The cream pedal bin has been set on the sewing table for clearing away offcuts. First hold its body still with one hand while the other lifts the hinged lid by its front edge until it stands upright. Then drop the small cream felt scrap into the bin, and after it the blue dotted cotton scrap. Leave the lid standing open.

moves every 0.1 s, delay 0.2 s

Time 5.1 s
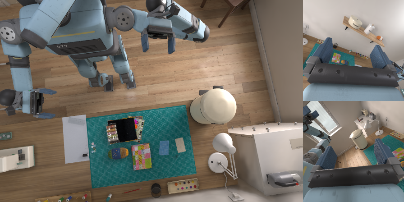C582 R397685273599507485484533407094e305770286 L509653319507507400407463491094e569726378

hold
R500501500 L500501500
R500504500e500504500 L500504500e500504500
R500508500e500509500 L500508500e500508501
R500513500e500513499 L500512500e500512501
R500516500e500516499 L500516500e500516500
R500519500e500519500 L500520499e500520500
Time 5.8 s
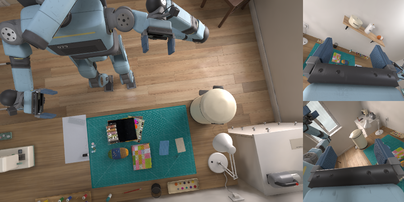C582 R397687273599507485484533407094e305772286 L509655319507507400407463491094e569728378

R500523500e500522502 L500523499e499524497
R500526500e499525504 L500526500e498529494
R500524500e499523502 L500524500e499525497
R500521500e500521500 L500521500e500521500
R500520500e500520499 L500520501e500520501
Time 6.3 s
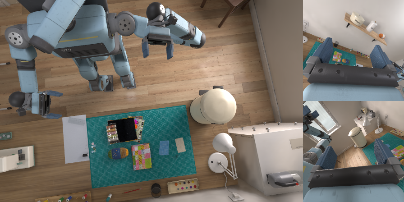C582 R397700273599507485484533407094e305783287 L509668319507507400407463491094e568740376

R500520500e500520499 L500520501e500520501
R500521500e500520500 L500521500e500521501
R500520500e500520500 L500520499e500520501
R500520500e500520500 L500520499e500520500
R500519500e500520499 L500520500e500520500
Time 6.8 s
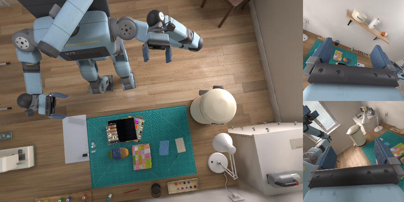C582 R397711273599507485484533407094e304795287 L509679319507507400407463491094e568752376

R500521500e500520500 L500521500e500521500
R500520500e500520500 L500520500e500520501
R500519500e500519500 L500519500e500519501
R500518500e500519499 L500519500e500519500
R500521500e500520500 L500520500e500521499
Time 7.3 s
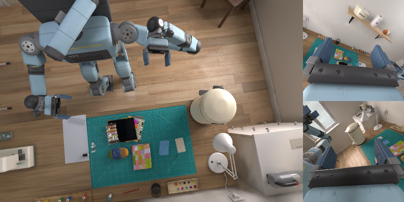C582 R397722273599507485484533407094e304806287 L509690319507507400407463491094e568763376

R500520500e500520500 L500520500e500520501
R500519500e500519499 L500519500e500519501
R500519500e500520499 L500520501e500519500
R500521500e500521500 L500521500e500520501
R500521500e500521500 L500520500e500520501
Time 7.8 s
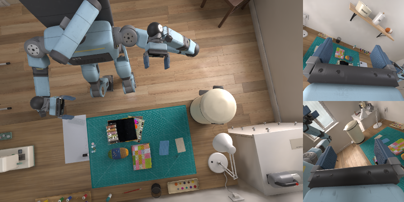C582 R397733273599507485484533407094e304817287 L509701319507507400407463491094e568774376

R500521500e500521500 L500521500e500521499
R500522500e500522500 L500522500e500522499
R500521500e501521500 L500521500e500521501
R500520500e500520500 L500519500e500519501
R500519500e500519500 L500519500e500519500
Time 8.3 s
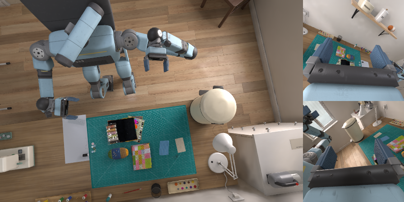C582 R397745273599507485484533407094e304829287 L509713319507507400407463491094e568786376

R500520500e500519500 L500520500e500520500
R500519500e500519499 L500519500e500519501
R500517500e501517497 L500517500e501516504
R500513500e502514496 L500513500e502511506
R500509500e502510498 L500509500e501507504
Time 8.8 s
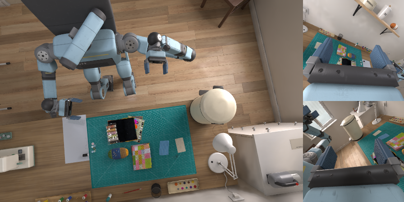C582 R397756273599507485484533407094e304840287 L509724319507507400407463491094e568797376

Re501505499 L500505500e500505501
hold
R500501500
L500500500
hold
hold
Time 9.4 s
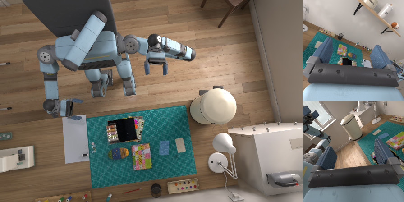C582 R397759273599507485484533407094e305844286 L509727319507507400407463491094e569800378

L507508498502502499460
L515517497504505498460
L526527494506508498460
L533535494507510497462
L535541496507510497500
L534544498506510497500
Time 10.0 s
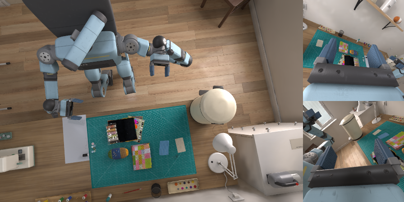C582 R397759273599507485484533407094e305844286 L515733318500512401406466496066e564815370

L532545500506509498500e474552514
L530546502505508498500e476546525
L529547505503507498500e475542531
L528547506503506499500e473539527
L527548508502506499500e472535529
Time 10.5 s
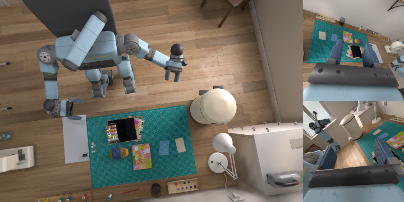C582 R397759273599507485484533407094e305844286 L533757317482523404405470511050e549846370

L525548510501506499500e472531533
L525548511501506499500e471528529
L524548512500506498500e473523534
L523548513499505498500e473521532
L522547515498504498500
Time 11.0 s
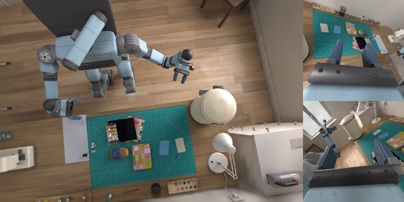C582 R397759273599507485484533407094e305844286 L548784322471526408407471521050e533865386

L522547515497504497500e472517523
L522547515496503497500e476512530
L524547516495502496500
L525546516494501496500
L526546514494500495500
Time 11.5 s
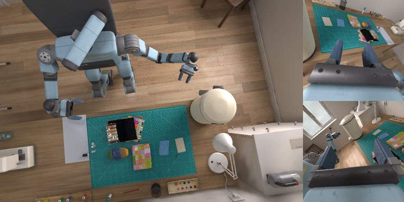C582 R397759273599507485484533407094e305844286 L560810330464522409408477531050e518875402

L527545514494499494500
L527545513494498494500e486506498
L529545512494496494500e489505496
L532544508496494494500e494503496
L535542504499492495500e500501496
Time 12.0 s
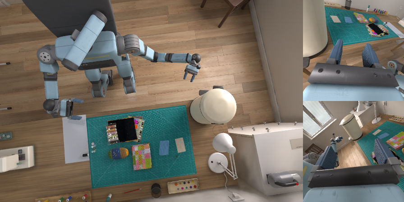C582 R397759273599507485484533407094e305844286 L575835339466514407406490532050e507880404

L539541499501490497500
L541539496503488498500
L542539494504487499500
L542538494504487499500e512495489
L541536494504488499500e514494488
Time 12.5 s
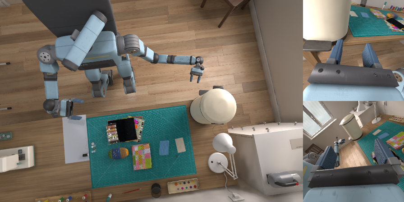C582 R397759273599507485484533407094e305844286 L595859340482514403402499518050e508880402

L538533495504489499500e514494490
L529526496503491499500e511495492
L519516497502494499500e507497494
L509507498
L503501499
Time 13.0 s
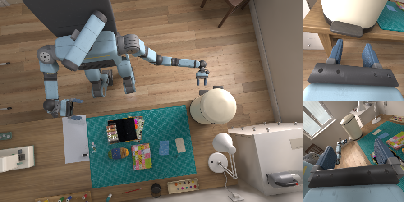C582 R397759273599507485484533407094e305844286 L615878338502520402400500498050e515877396

hold
hold
hold
L501506494498499500500
L501513487495499500500
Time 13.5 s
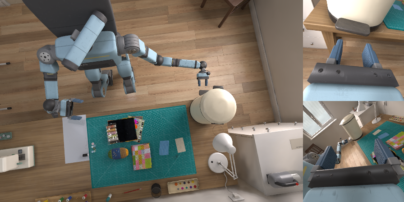C582 R397759273599507485484533407094e305844286 L617880337505520402400500495050e516877396

L501516480493500500500
L502515475493500500500
L502510473
L501503474e502498482
L501500478
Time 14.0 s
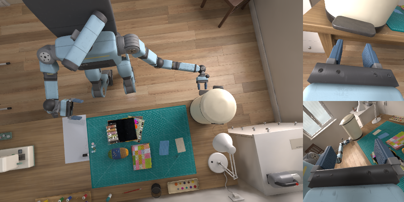C582 R397759273599507485484533407094e305844286 L618886329505511401400500495050e517877389

L501499484500500500500
L500494492
L500487497
L499483499
L496483500
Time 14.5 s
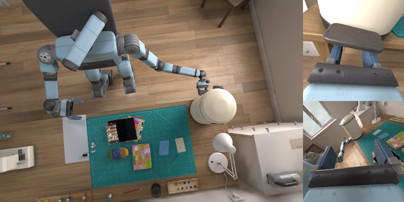C582 R397759273599507485484533407094e305844286 L619886319505511401400500495050e518876383

L487484499499498499500
L476489497500497499500e474512498
L470494496500498500500e469514498
L470496495500498500500e470513500
L470497495500498500500e470512501
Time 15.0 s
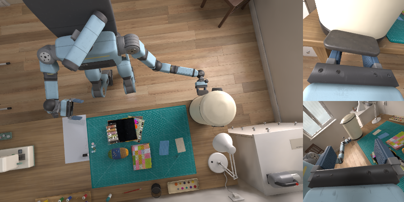C582 R397759273599507485484533407094e305844286 L613880318508511401400500492050e511879383

L470496495500498500500e470510500
L470496496500498500500e470509500
L471498497500498499500e471508501
L475501498e475506501
L481504499500499500500
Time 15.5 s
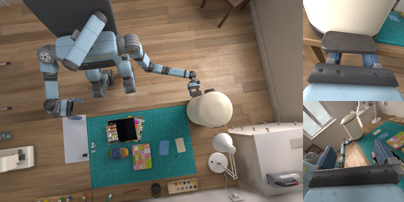C582 R398759273599507485484533407094e305844286 L599880316513510401401499487050e493886383

L489509499
L496513500
L499514500
L499515500
L499510500
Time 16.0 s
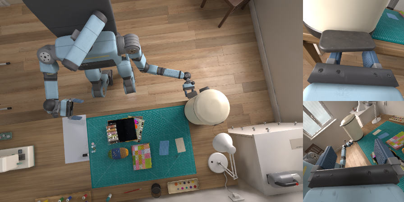C582 R397759273599507485484533407094e305844286 L589884314516510402401499484050e484888383

hold
L500501500
hold
hold
hold
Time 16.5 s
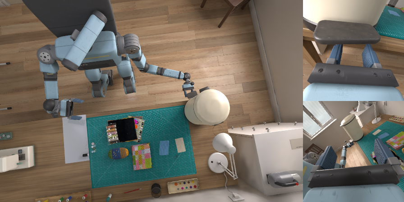C582 R397759273599507485484533407094e305844286 L589888314516510402401500484050e484888383

L498500511
L496500523e494502511
L495499536e491502517
R500500500 L496494543500498500500e489502521
L503480535501492500500e489502514
L511464520502486501500e492501503
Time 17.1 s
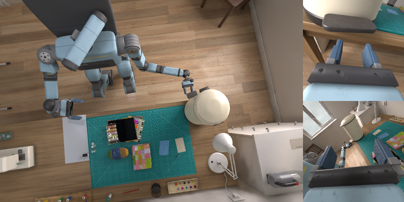C582 R397759273599507485484533407094e305844286 L587888324516510402401500484050e482888388

L516455510503482501500e497500495
L519454507503482501500e503500491
L526455504503485501500e517498490
L533458501504489501500e533494491
L540467496506496502500e548489496
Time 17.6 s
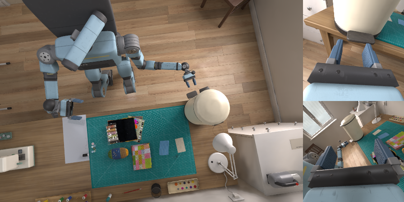C582 R397759273599507485484533407094e305844286 L593869335540515410408500460050e479889390

L545476492507503502500e560483501
L549484488507509502500e566477504
L550491486507513503500e568471505
L550493485507515503500e568464503
L549494483507515503500e564458499
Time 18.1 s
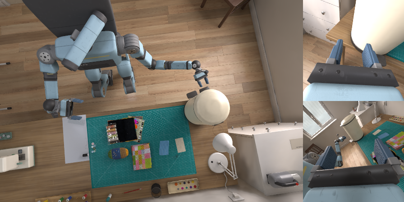C582 R397759273599507485484533407094e305844286 L616853332542526413410502457050e506881388

L545494477506513502500e559455492
L540495470506511502500e551455485
L531497460504508501500e540459477
L522498453502505500500e527466472
L514500450501502500500e518474470
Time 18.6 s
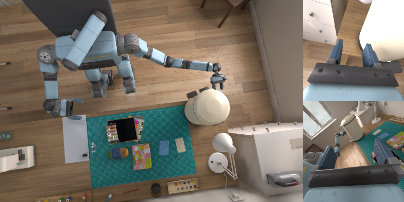C582 R397759273599507485484533407094e305844286 L641849320517539409402500482050e540859385

L509500452e511479470
L505501462e506485476
L503500475e504489484
L501501487
hold
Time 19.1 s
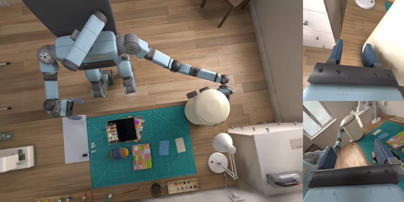C582 R397759273599507485484533407094e305844286 L650848297512541410401500486050e550844371

L499501499
hold
R502501500500500500476 L499500499
R507506500499500501500 L494500497
R515512500498500502500 L487500493
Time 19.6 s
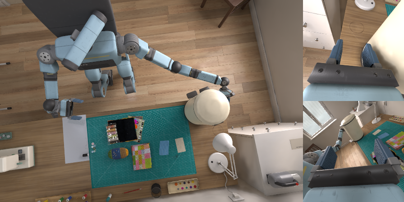C582 R397759273599507485484533407094e305844286 L650849293512541409401500486050e551843368

R524520501497499503500 L481500489500501500500
R531527501497499503500 L476501486500503500500
R536530501496499504500 L472501483500505500500e487515495
R537532500496499504500 L465500478500507500500e485516492
R536533500496500504500 L462500476500507500500e485515493
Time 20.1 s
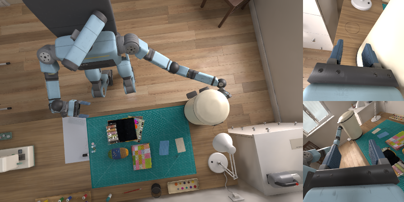C582 R408767273598510486484528406070e309848288 L643849289511540409401500488049e546848369

R537532501496500505500 L463500476500507500500e486514494
R538532501495499505500 L463500477500507500500e487512494
R538533500495499504500 L463501477501507499500e486512494
R538533500496499504500 L462502476501507499500e486511493
R537533501496500505500 L463502477500507500500e487511493
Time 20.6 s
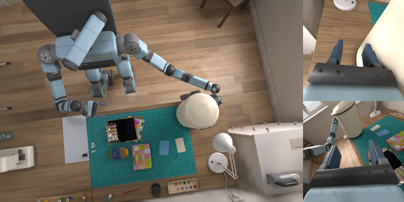C582 R429785274597518486483519403070e319853291 L624848278500540408400499499049e539856365

R538532501496500505500 L463501477500508500500e487510493
R538532500496499504500 L463501477500507499500e487509493
R537533500496499504500 L462501477500507499500e486508493
R537532501495499504500 L462501478500507500500e487508492
R535530501495500504500 L463501478500507500500e487507492
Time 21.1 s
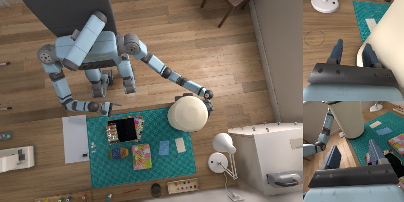C582 R450803274596525486483509402070e330856294 L605848266489541409401500512049e532861362

R531527500496500504500 L465501480500506500500e488506492
R523520499498500503500 L472501484500505500500e490505493
R515513499499500502500 L480500488500504499500
R507506500499500501500 L488500493
hold
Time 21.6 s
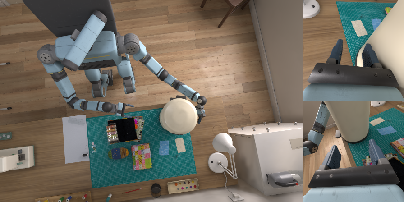C582 R468819275594530485484501401070e341857296 L588848256479541411403499523050e526864358

hold
hold
R503501499 L503497508
R507502499 L507493518500500499460
R510503500 L513488531500500500460
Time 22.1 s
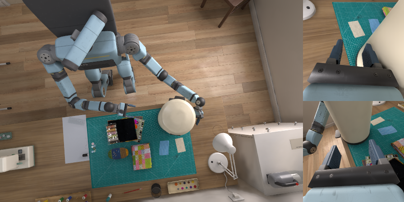C582 R470820275594531485484500401070e342857297 L585848254477541412403500525050e525865357

R513504499 L515484540500500500460e508501520
R517505498 L510481545500502500500e506502522
R520506498 L502478546500504500471e506501524
R522507498 L493476547500506500500e505502525
R523508497 L486475546500508500500e503503524
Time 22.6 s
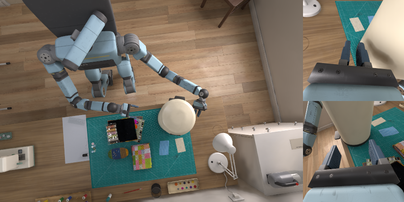C582 R476822274594531485484500401070e347856297 L590841271477541412403500525010e529865367

R524508497 L482475545500509500500e503502522
R525508498 L481475544500510500500e504500523
R525508498 L480475544499509500500e507497534
R525507497 L478474542498508500500e508496544
R524507498 L471474534494505499500e499502537
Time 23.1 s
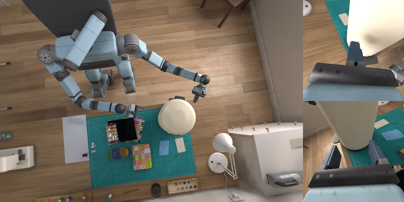C582 R490826273594531485484500401070e357854298 L583827297465541416408501538000e531866380

R523508498 L465475523489501498500e484513518
R521507498e514488497 L465479509486497497500e472520500
R519506498e510483491 L468484497484495497500
R515505497e508487494 L471488491484494498500
R512504498 L473490491486493498500
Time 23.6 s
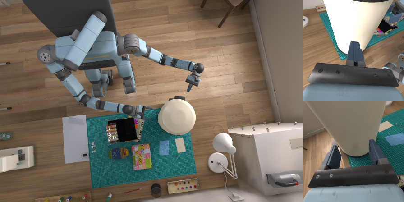C582 R503830272594531485484500401070e367849299 L567814312463530412410510541000e526871394

R509503500 L480492493489495498500
R506502500 L487495495492497499500
L494498497
hold
R500500500
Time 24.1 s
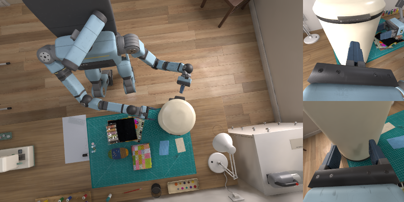C582 R509832271594531485484500401070e371845298 L555809308474510404407522528000e511880388

hold
L500500500
Le507497520
Le516491539
L500500501e519487546
Le519484545
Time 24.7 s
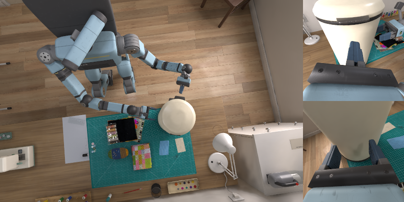C582 R509833271594531485484500401070e372845298 L554809308474509404406522528000e512879391

Le519481543
L500500500e519479541
Le519476539
Le518474537
Le518472535
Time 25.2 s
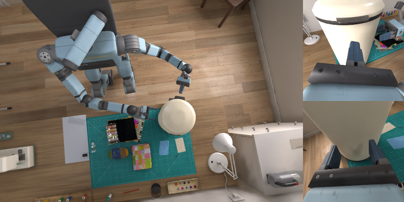C582 R509833271594531485484500401070e371845298 L554809308474509404407522528000e522869415

Le518470532
Le517469530
Le516468527
Le515467524
Le514467521
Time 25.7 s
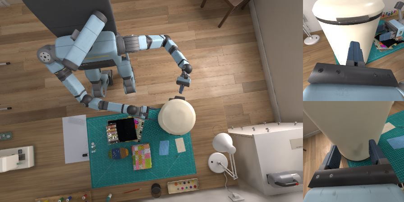C582 R509833271594531485484500401070e371845298 L554809308474509404406522528000e533853433

Le513467519
Le511470517
Le507481509
hold
hold
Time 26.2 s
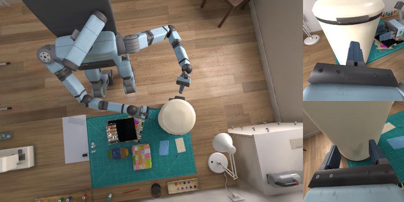C582 R509833271594531485484500401070e371845298 L554809308474509404406522528000e540835444

R505500499e503494497 L499499493
R511500499e507487494 L498498486
R514500498e509484493 L497498482
R513501498e510486496 L497498482
R512500498e509487497 L498498484
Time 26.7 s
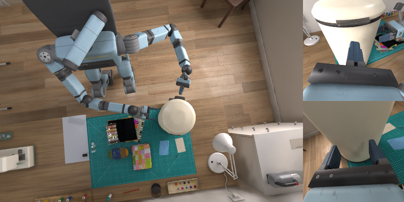C582 R512832270594531485484500401070e373842297 L554808305473509404407522528000e543832443

R510500499e508488497 L498499487
R506500499 L499499492
R502500499
hold
hold
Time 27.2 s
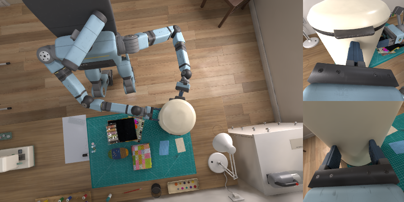C582 R517833270594531485484500401070e377836295 L552807297473509404407522528000e549828437

L500492500
L500482499
L500471498498503501500
L500463496496506502500
L499461493491506504500
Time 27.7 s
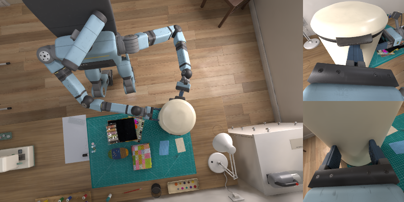C582 R517833270594531485484500401070e377836295 L552802297473509404407522528000e550826437

L498465490487505506500e504514477
L498468489485505507500e502518474
R502500499 L498470488484505508500e500521470
L498472486484505508500e499523466
L497472485485505507500e499522462
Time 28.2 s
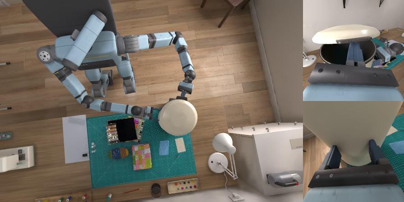C582 R517833270594531485484500401070e377836295 L551782292463486408408520534000e553831426

L497469482488506507500
L496466478490507507500
L496465473494507504500
L495465469499506502500
L495467466502504501500
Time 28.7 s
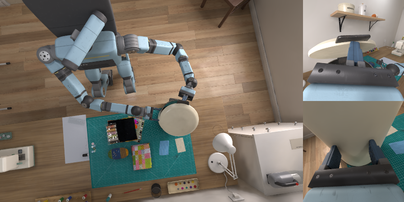C582 R517832270594531485484500401070e377835295 L549765282457459420410516540000e555839404

R502501499 L495471464503503501500
L495477467505501499500
Re501496498 L496483472508500497500
L498486475509500496500
Re500493496 L498488475509500496500e508467483
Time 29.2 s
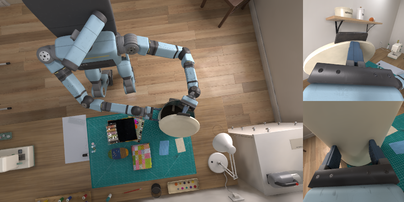C582 R517833270594531485485500401070e377835295 L546748264451464420413514547000e565820387

L498491475510500496500e503479477
Re501495497 L498493475510500495500e500485473
L498494475509500495500
L498494475509499496500
R503501500 L498496475509499496500
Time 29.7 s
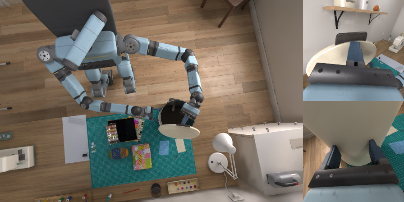C582 R517832270594531485484500401070e376833293 L545742251448483416414513550000e568804376

L497497475509500496500
L497498475509500496500
L498498479507500497500
L499499484505500498500
L500500491503499499500
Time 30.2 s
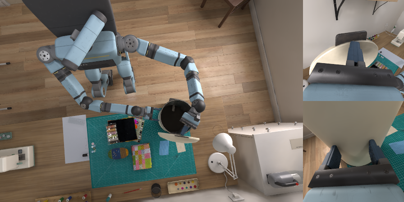C582 R517833270594531485484500401070e376832292 L543740237448501415415511552000e566797360

hold
hold
L502501500500500500500
hold
hold
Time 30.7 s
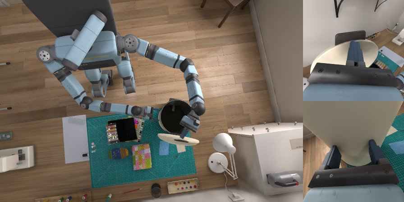C582 R517832270594531485484500401070e376832292 L543739234448505414415511552000e564795355

L500500500
hold
hold
R492499501 L503503509
R481497502 L504506520500500500540
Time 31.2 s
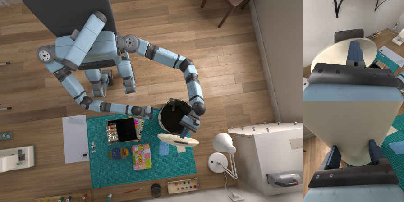C582 R517832270594531485484500401070e376832293 L543739234448505414415511552000e564795355

R467494504 L504508533501500499500
R456491506500500501500 L502512539503499499500
R450491505501501503500 L496519534508497498500
R449490504502502505500e458508488 L489525524513496496500
R448489501503503508500e460500486 L486528515516495495500
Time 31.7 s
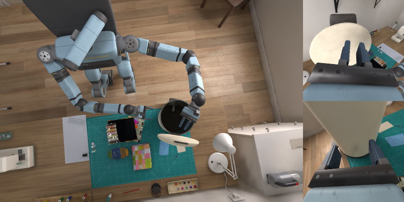C582 R501830272593532484483500401070e364839290 L544744249450508414414510551030e568795370

R447488500503504511500e463494485 L485527509516494495500
R447487500503505513500e465489484 L485526508516494496500
R448487499503505513500 L485526508516494496500
R448486498503505513500 L485526508516495495500
R448486499504505513500 L485526508516495495500
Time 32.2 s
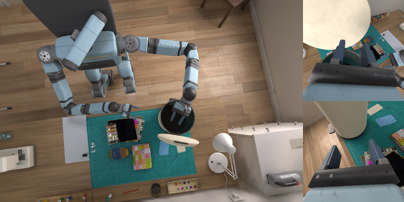C582 R472823272585549479476501403070e342839282 L536759256461537416410503543040e570790381

R450487499504505513500 L485526509516494495500
R454488499503504512500 L485525510516494495500
R465491499502503509500 L485525510516494496500
R477494499502502506500 L485526509517494496500
R489498500501501504500 L485526509517495495500
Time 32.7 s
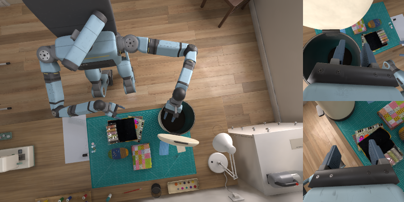C582 R446816272570567476467500406070e325830276 L528773261475564428406500533040e570790379

L485525509516495495500
R499500500 L486523509515495496500
L487521509514495496500
L489516507511496497500e498498489
L493511504507497498500e499497494
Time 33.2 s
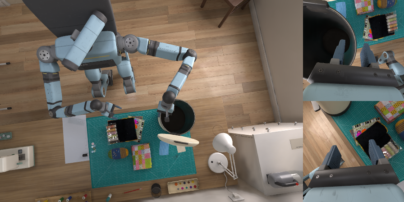C582 R441815272566571475466500406070e322828275 L520787266487584448403499523040e569791370

L497505502e499500496
hold
hold
hold
L500509500
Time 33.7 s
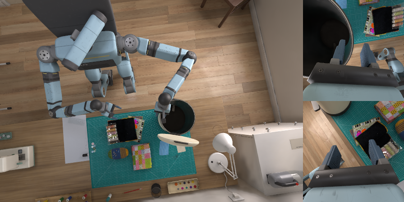C582 R441815272566571475466500406070e321827275 L517791268491589455402500519040e568791367

L501520500
L501527500
L501528500
L501525500
L501519500
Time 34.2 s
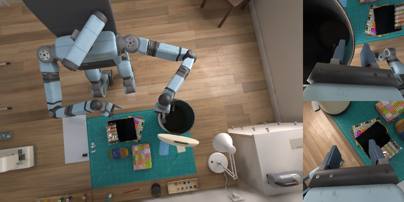C582 R441815272566571476466500406070e322827275 L517800268491589455402500519040e569792370

L500510500
L500503500
hold
L500500501501500500460
hold
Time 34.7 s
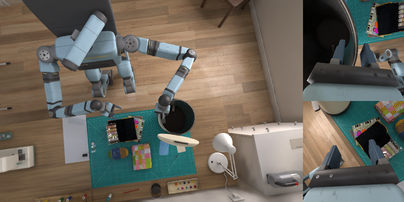C582 R441815272566571476466500406070e322827275 L518806268491589455402500519040e569794372

hold
hold
hold
hold
hold
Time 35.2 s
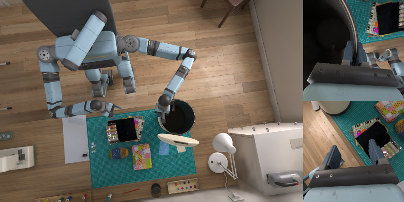C582 R441815272566571475466500406070e322827275 L518806268492589456402500519010e569794372

hold
L508500502
L518500505
L532500508500499500500
L540500510500496500500
L544500511500494500500
L542500512500494500500
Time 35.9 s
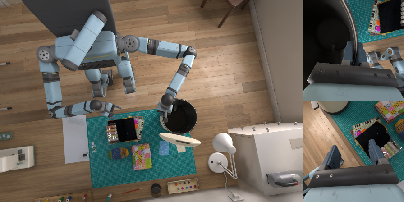C582 R441815272567570476466500406070e322827275 L524806270490589456402500522010e570792377

L542500512
L543501512500495499500
L544502512500494498500
L545504512
L545505512500495497500
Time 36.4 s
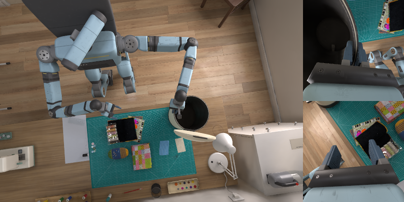C582 R441815272567570476466500406070e322827275 L544806276490589455402498518010e571787391

L544504512500495497500
L543504511500495498500
L544503510500495498500
L543503508
L540503506500496498500
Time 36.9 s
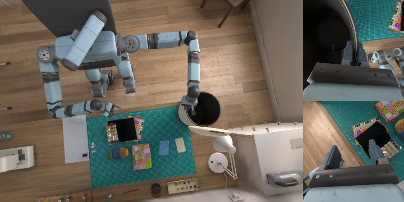C582 R441815272567570476466500406070e322827275 L566806281493589455401498513010e570783401

L535503504500496498500
L531503503500496499500
L526503502
L521503502500497499530
L512500502
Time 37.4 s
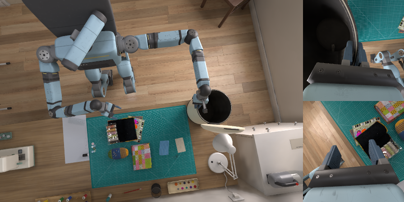C582 R441815272567570475466500406070e322827275 L584806284495589455400499509010e570782402

L505500501
hold
hold
hold
L500490500
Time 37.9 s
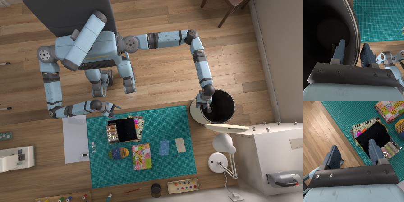C582 R441815272566571475466500406070e322827275 L589807284496589455400500507040e570782402

L499479500
L494468498499499500500
L486463496498498500500
L471474491495495499500
L457491485491493499500
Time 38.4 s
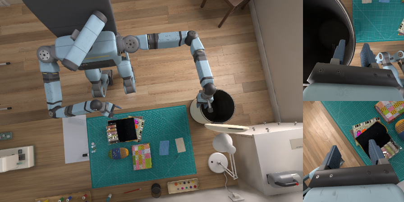C582 R441815272566571475466500406070e322827275 L587797284497589454400500506040e570783400

L453502481490492500500
L455509477491492501500
L465520471493494500500
L477529467495495500500
L489536465497496501500e501513472
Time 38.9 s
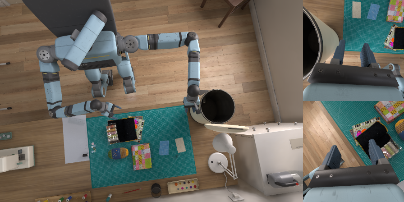C582 R441815272566571475466500406070e322827275 L565795274505580441400500492040e571784398

L498538465499498500500e500512471
L502538466500499500500e498516471
R500500500 L503539466501498500500e496520468
L503541466501498500500e495518469
L503541466501498500500
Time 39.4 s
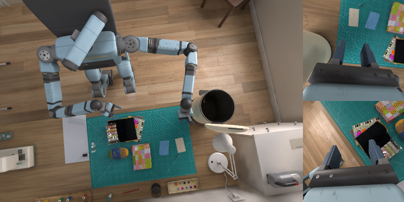C582 R441815272566571475466500406070e322828275 L561815255508579439401500487040e570792383

L504539466
L504539465500498500500
L504539466
L504540466501498500500
L504540466
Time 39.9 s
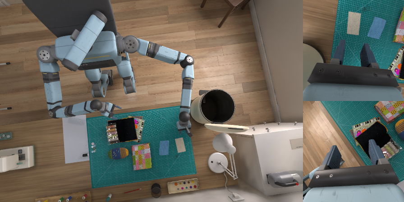C582 R441815272566571475466499406070e322827275 L563836236509580440401499483040e566803365

L503540466501498499500
L504537468
L503533471501499500500
L503525478
L502517485500499499500
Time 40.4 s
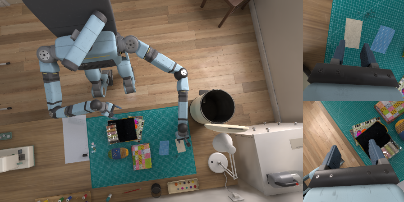C582 R441815272566571475466500406070e322827275 L564858217511581442402500481040e557813346

L502508493
hold
hold
hold
hold
hold
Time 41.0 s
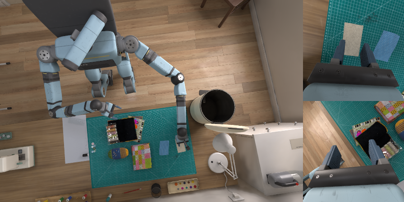C582 R441815272566571475466500406070e322827275 L565864212512581442402500480040e551817338

hold
L501500501
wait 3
L501507496
L501516492
L502526487
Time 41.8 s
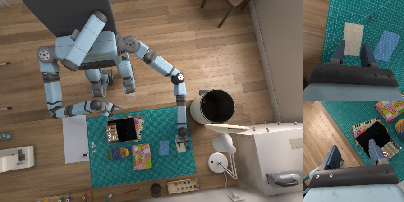C582 R441815272566571475466500406070e322827275 L565864212512581442402500480040e551817338

L502531485
L502529487
L501524491500499500500
L501518495
L501514497
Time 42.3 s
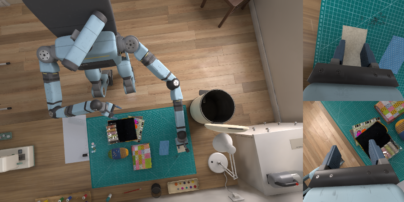C582 R441815272566571475466500406070e322827275 L566879205512581443402500480040e543822329

L501508498
hold
L500504500500500500490
L500504500500500500490
L500504500500500500490
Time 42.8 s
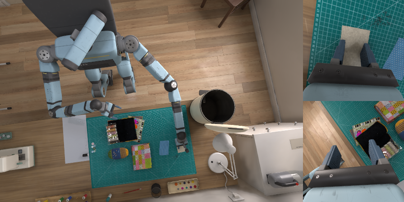C582 R441815272566571475466499406070e322827275 L567883204513581443402500479040e539824326

L500504500500500500490
L500504500500500500490
L500504500501500500490
hold
L500504500500500500490
L500504500500500500490
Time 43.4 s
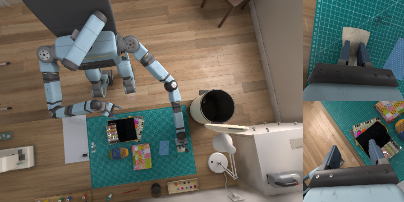C582 R441815272566571475466500406070e322827275 L567883204513581443402500479021e539824326

L500504500500500500497
hold
L500504500501500501497
hold
L500504500500500500505
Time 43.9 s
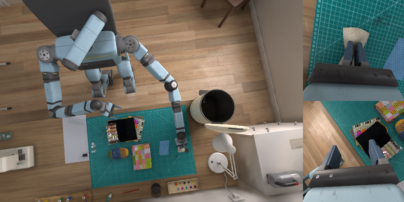C582 R441815272566571475466499406070e322827275 L567883204513581442402500479004e539824326

hold
L500504500500500500495
hold
L500504500
hold
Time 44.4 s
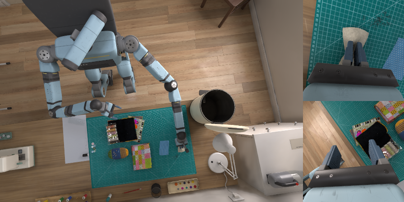C582 R441815272566571475466499406070e322827275 L567883204512581442402500479008e539824326

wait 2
L500500500
L500492500
L500481503
L499470508
L498464512
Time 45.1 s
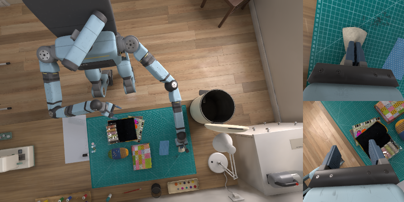C582 R441815272566571476466500406070e322827275 L567882204512581442402500479003e540823326

L498465514
L498471513
L499479509
L500488505
L500496502
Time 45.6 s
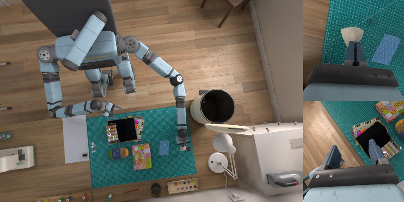C582 R441815272566571476466500406070e322827275 L566864210513581442402500479003e550817336

hold
hold
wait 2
L499500499
hold
hold
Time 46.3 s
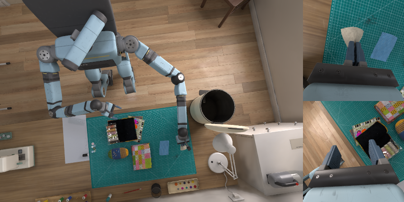C582 R441815272566571476466500406070e322827275 L566861211512581442402500479003e551816337

L500500500
hold
L500499501
L499492506
L498484512
L497473520500499500500
L496464526500498500500
L495459529500497500500
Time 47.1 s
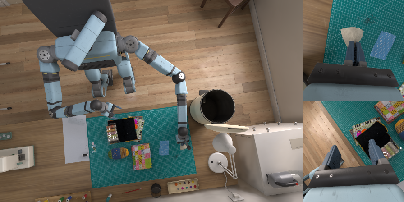C582 R441815272566571476466500406070e322827275 L565858214513581442402500479003e553814340

L495458530500497500500
L496458531500498500500
L496458531500498501500
L495457531500498501500
L495457531499497500500e511478526
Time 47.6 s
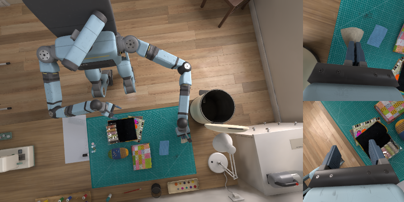C582 R441815272566571476466500406070e322827275 L562836230516580442403501474003e563806356

L495457531e509480524
L496457531500498500500e507484523
L496458531500497500500e506485523
L496458531500497501500
L498456531500497500500
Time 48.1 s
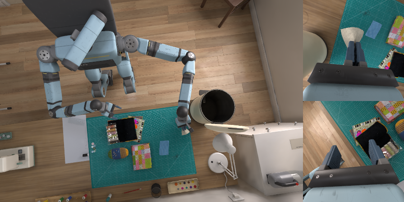C582 R441815272566571476466500406070e322827275 L560813247519579442405500470003e568796370

L501458532500497500500
L509460532500496500500
L518463531500494501500
L530470529500493501500
L539477526501492500500
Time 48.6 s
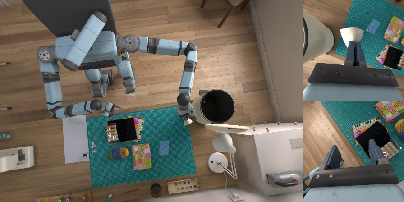C582 R441815272566571476466500406070e322827275 L560790264522579443407500464003e570788382

L546486521501492500500
L550493516501492500500
L552498514501492500500
L552500513501492500500
L552500512500492500500
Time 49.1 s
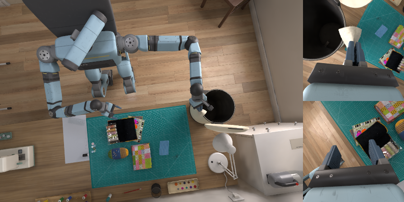C582 R441815272566571475466500406070e322827275 L582779277529580447413500452003e571785392

L551502511500492500500
L546512508501493500500
L539522505501495500500
L528531501500497500500
L518535498
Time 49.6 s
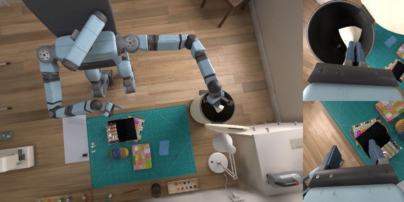C582 R441815272566571475466500406070e322827275 L610781284535581453420500440003e571784394

L510530498
L507520499500500499537
L503510499
hold
hold
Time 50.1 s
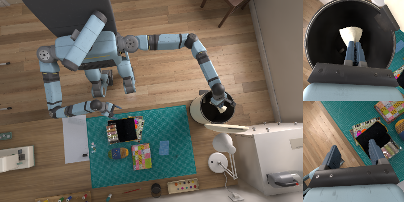C582 R441815272566571476466500406070e322827275 L620796284537581454421500438003e571785396

L500499500
hold
hold
hold
hold
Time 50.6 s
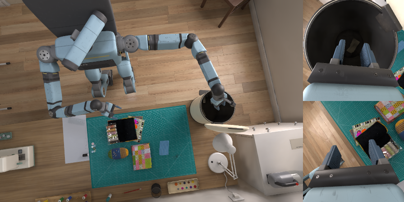C582 R441815272566571475466500406070e322827275 L620797284537581454422500438040e571785396

hold
L495492501
L488483502
L478475502
L469473501500502500500
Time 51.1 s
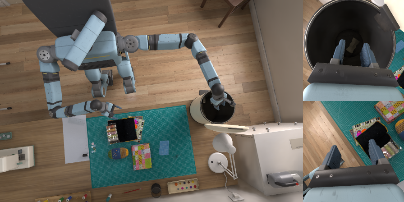C582 R441815272566571476466500406070e322827275 L619795284537581454422500438040e571785396

L459483496499505500500
L452495492499508500500
L448502490500509500500
L448503489500509500500
L448504489499509500500
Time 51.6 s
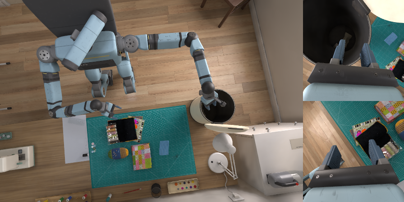C582 R441815272566571476466500406070e322827275 L597786282533580450416500445040e571783398

L449505489499510500500
L450509486499510500500
L452513482500509500500
L457520477500509500500e501507479
L464525473500509501500e501507476
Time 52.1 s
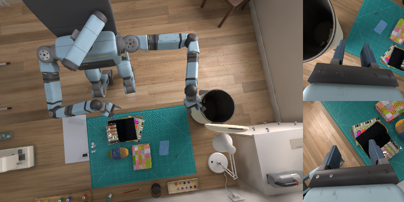C582 R441815272566571475466499406070e322827275 L569789275525579444408500460040e571785396

L472530469500508501500e500509475
L479534467500506500500e498513471
L483537466500506500500
L485538467500506500500
L486537467500506500500
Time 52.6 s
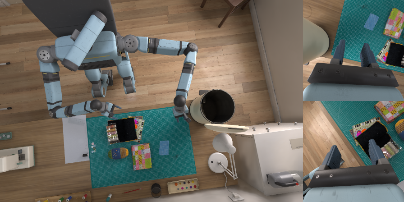C582 R441815272566571475466500406070e322828275 L553805259516579441403500474040e570790382

L486537466500506500500
L486537466500505500500
L487537467500505500500
L487538467501505500500
L487537466501505500500
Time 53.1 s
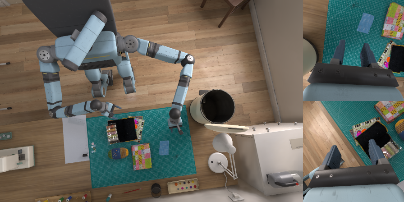C582 R441815272566571475466500406070e322827275 L545826240509580440401500485040e567800365

L486537466500506500500
L486538467500506500500
L487537467500505500500e482515470
L487536466500505500500
L487534468500505500500
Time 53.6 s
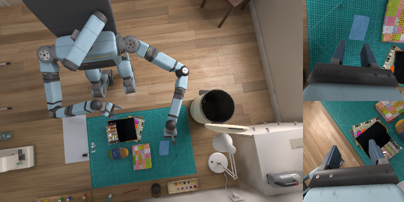C582 R441815272566571475466499406070e322827275 L537847222503581441400500496040e559810348

L488532472500505500500
L492524479
L495515486500502500500
L498506493
L500501498
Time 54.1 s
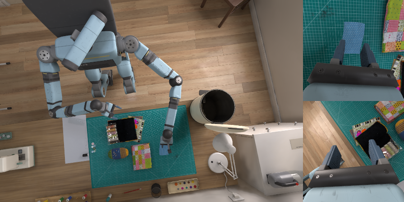C582 R441815272566571476466500406070e322827275 L531863207498581442400500503040e548818333

hold
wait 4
L501500501
hold
hold
hold
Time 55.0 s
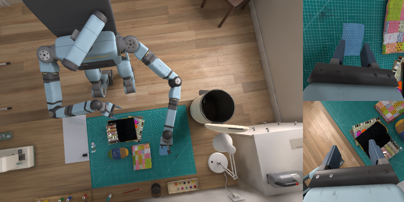C582 R441815272566571475466500406070e322827275 L531864206497581442400500504040e546819332

L499508496
L499516491
L497526486
L498531484
L497530487
L499524491
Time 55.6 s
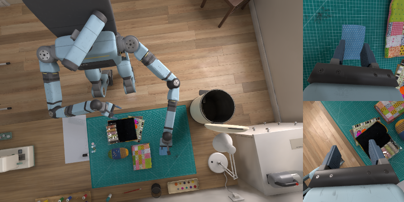C582 R441815272566571475466500406070e322827275 L530871202497581442400500504040e542821328

L499518494
L500513496
L500507498
hold
L500503500500500500490
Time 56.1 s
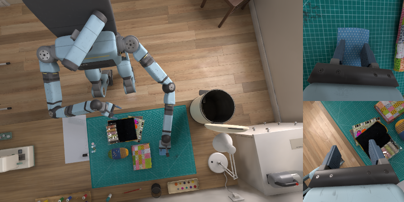C582 R441815272566571475466500406070e322827275 L529883197497581442400500504040e535826322

L500503500500500500490
L500503500500500500490
L500503500500500500490
L500503500500500500490
L500503500500500500490
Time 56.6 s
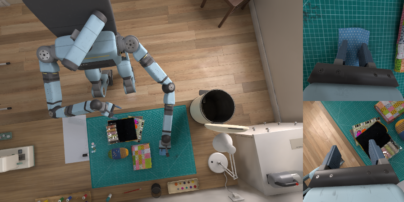C582 R441815272566571475466500406070e322827275 L529883197497581441400500504030e535826322

L500503500500500500490
L500503500500500500490
L500503500500500500490
L501503500501500500497
hold
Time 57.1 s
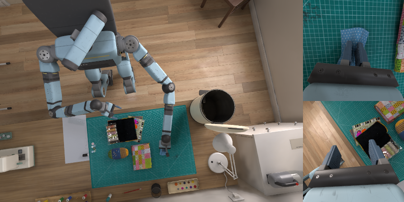C582 R441815272566571475466500406070e322827275 L529883197497581441400500504011e535826323

L500503500500500500503
L500503500500500500495
hold
hold
hold
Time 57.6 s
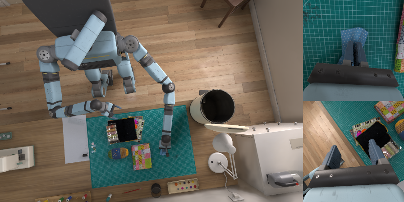C582 R441815272566571475466499406070e322827275 L529883197497581441400500504007e535826322

L501502500
L501495500
L500486501
L499474506
L499467511
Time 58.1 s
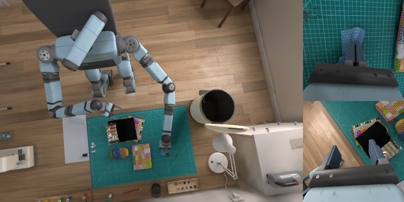C582 R441815272566571476466500406070e322827275 L530881197497581441400500504002e535826323

L498465513
L498467513
L498475511
L499483507
L500492503
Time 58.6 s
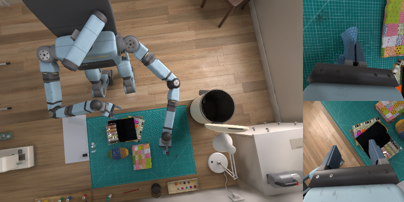C582 R441815272566571476466500406070e322827275 L529864203498581441400500504002e543820329

hold
hold
hold
hold
L499500500
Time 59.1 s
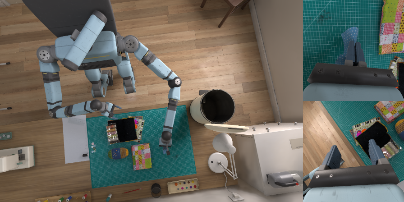C582 R441815272566571476466500406070e322827275 L529861205497581441400500504002e546818330

hold
L499501500
hold
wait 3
L503492506500499500500
L506484513500498500500
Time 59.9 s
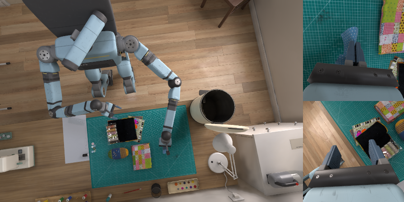C582 R441815272566571475466500406070e322827275 L528861205497581441400500504002e545818330

L509474521499496500500
L511467526499495500500
L513462530500495500500
L513461532500494500500
L513461532500494500500
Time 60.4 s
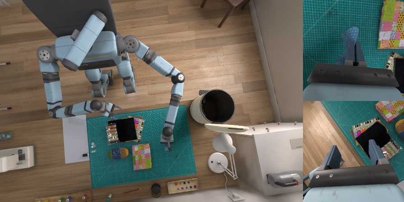C582 R441815272566571476466500406070e322827275 L532851213501580440400500499002e553814338

L513461532500494500500e517479526
L514460532500494500500
L514460532500495500500
L514460532500495500500
L514461532500494500500
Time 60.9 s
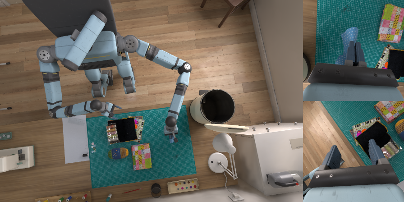C582 R441815272566571476466500406070e322827275 L539829231508580440401501488002e563803354

L514460532500494500500
L513460532500494500500
L514461532500494501500
L515461532500494500500
L518462532500493500500
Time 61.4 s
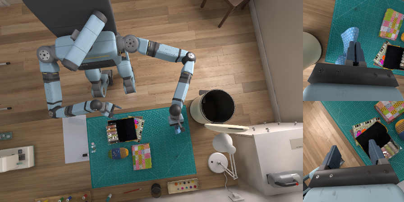C582 R441815272566571476466500406070e322827275 L546807249514579441403501477002e568795369

L522464531500493500500
L528467530500493500500
L534472528500492500500
L540478525500492501500
L544484522501492500500
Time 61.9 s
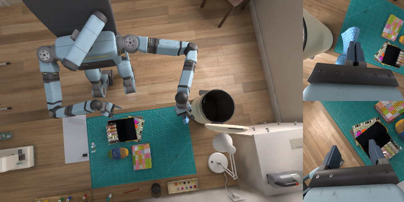C582 R441815272566571476466500406070e322827275 L558787266522579443406500465002e571788383

L548490519501492500500
L550494515501492500500
L552497513501492500500
L552500512500492500500
L552501512500492500500
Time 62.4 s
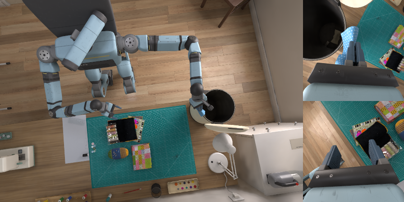C582 R441815272566571475466500406070e322827275 L582779278529580447412500452002e571784392

L551503511501492500500
L545512508501493500500
L538523505501495500500
L528531501
L518535498
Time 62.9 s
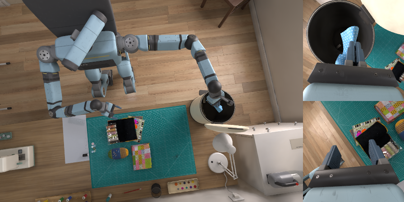C582 R441815272566571475466500406070e322827275 L610781284535581453420500440002e571784394

L510529498
L506520499500499500538
L503510499
hold
hold
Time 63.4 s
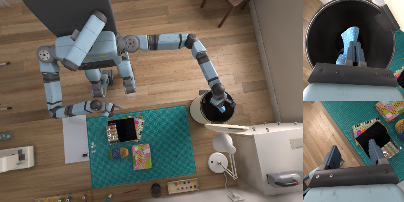C582 R441815272566571475466500406070e322827275 L620796284536581454422500438004e571785396

hold
L500500500
hold
hold
L495492502
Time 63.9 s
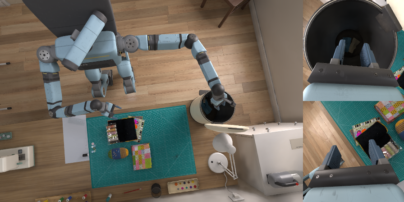C582 R441815272566571475466500406070e322827275 L620797283536581454422500437040e571785396

L488482504500500500530
L480471506
L471467507500501500500
L461474507500503500500
L453484506500504500500
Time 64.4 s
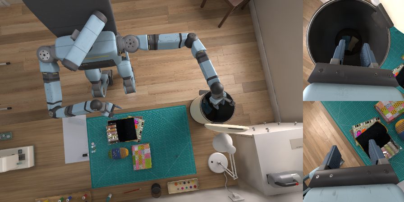C582 R441815272566571475466500406070e322827275 L615790285537581454422500437048e571784397

L449491505500504500500
L447495504500505500500
L446496505500505501500
L446497505500505501500
L449497504500505500500
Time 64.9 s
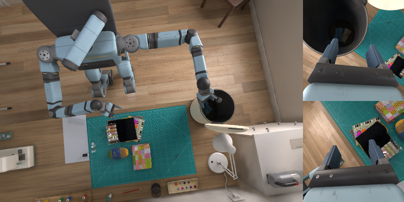C582 R441815272566571476466500406070e322827275 L590781288534581452418501443070e570781403

L454497503500504501500
L465498502500503501500
L477500502
L488500501
L496500500501501501500
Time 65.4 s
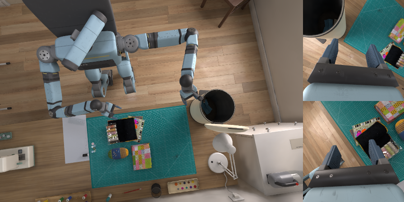C582 R441815272566571476466500406070e322827275 L564779291530581449414500449070e570781404

hold
hold
hold
hold
hold
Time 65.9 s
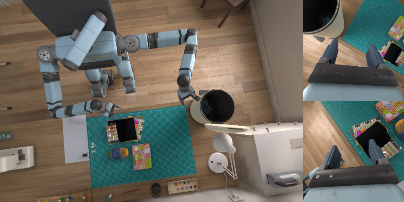C582 R441815272566571475466500406070e322827275 L561779291529581449413500450070e570781403

hold
hold
hold
hold
hold
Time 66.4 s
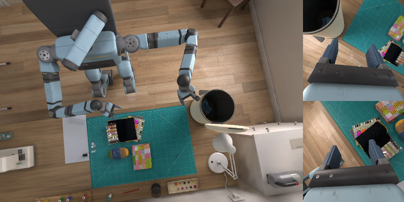C582 R441815272566571475466500406070e322827275 L561779291529581449413500450070e570781403

hold
hold
hold
hold
hold
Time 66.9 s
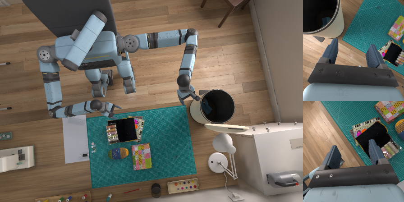C582 R441815272566571475466500406070e322827275 L561779291529581449413500450070e570781403

done
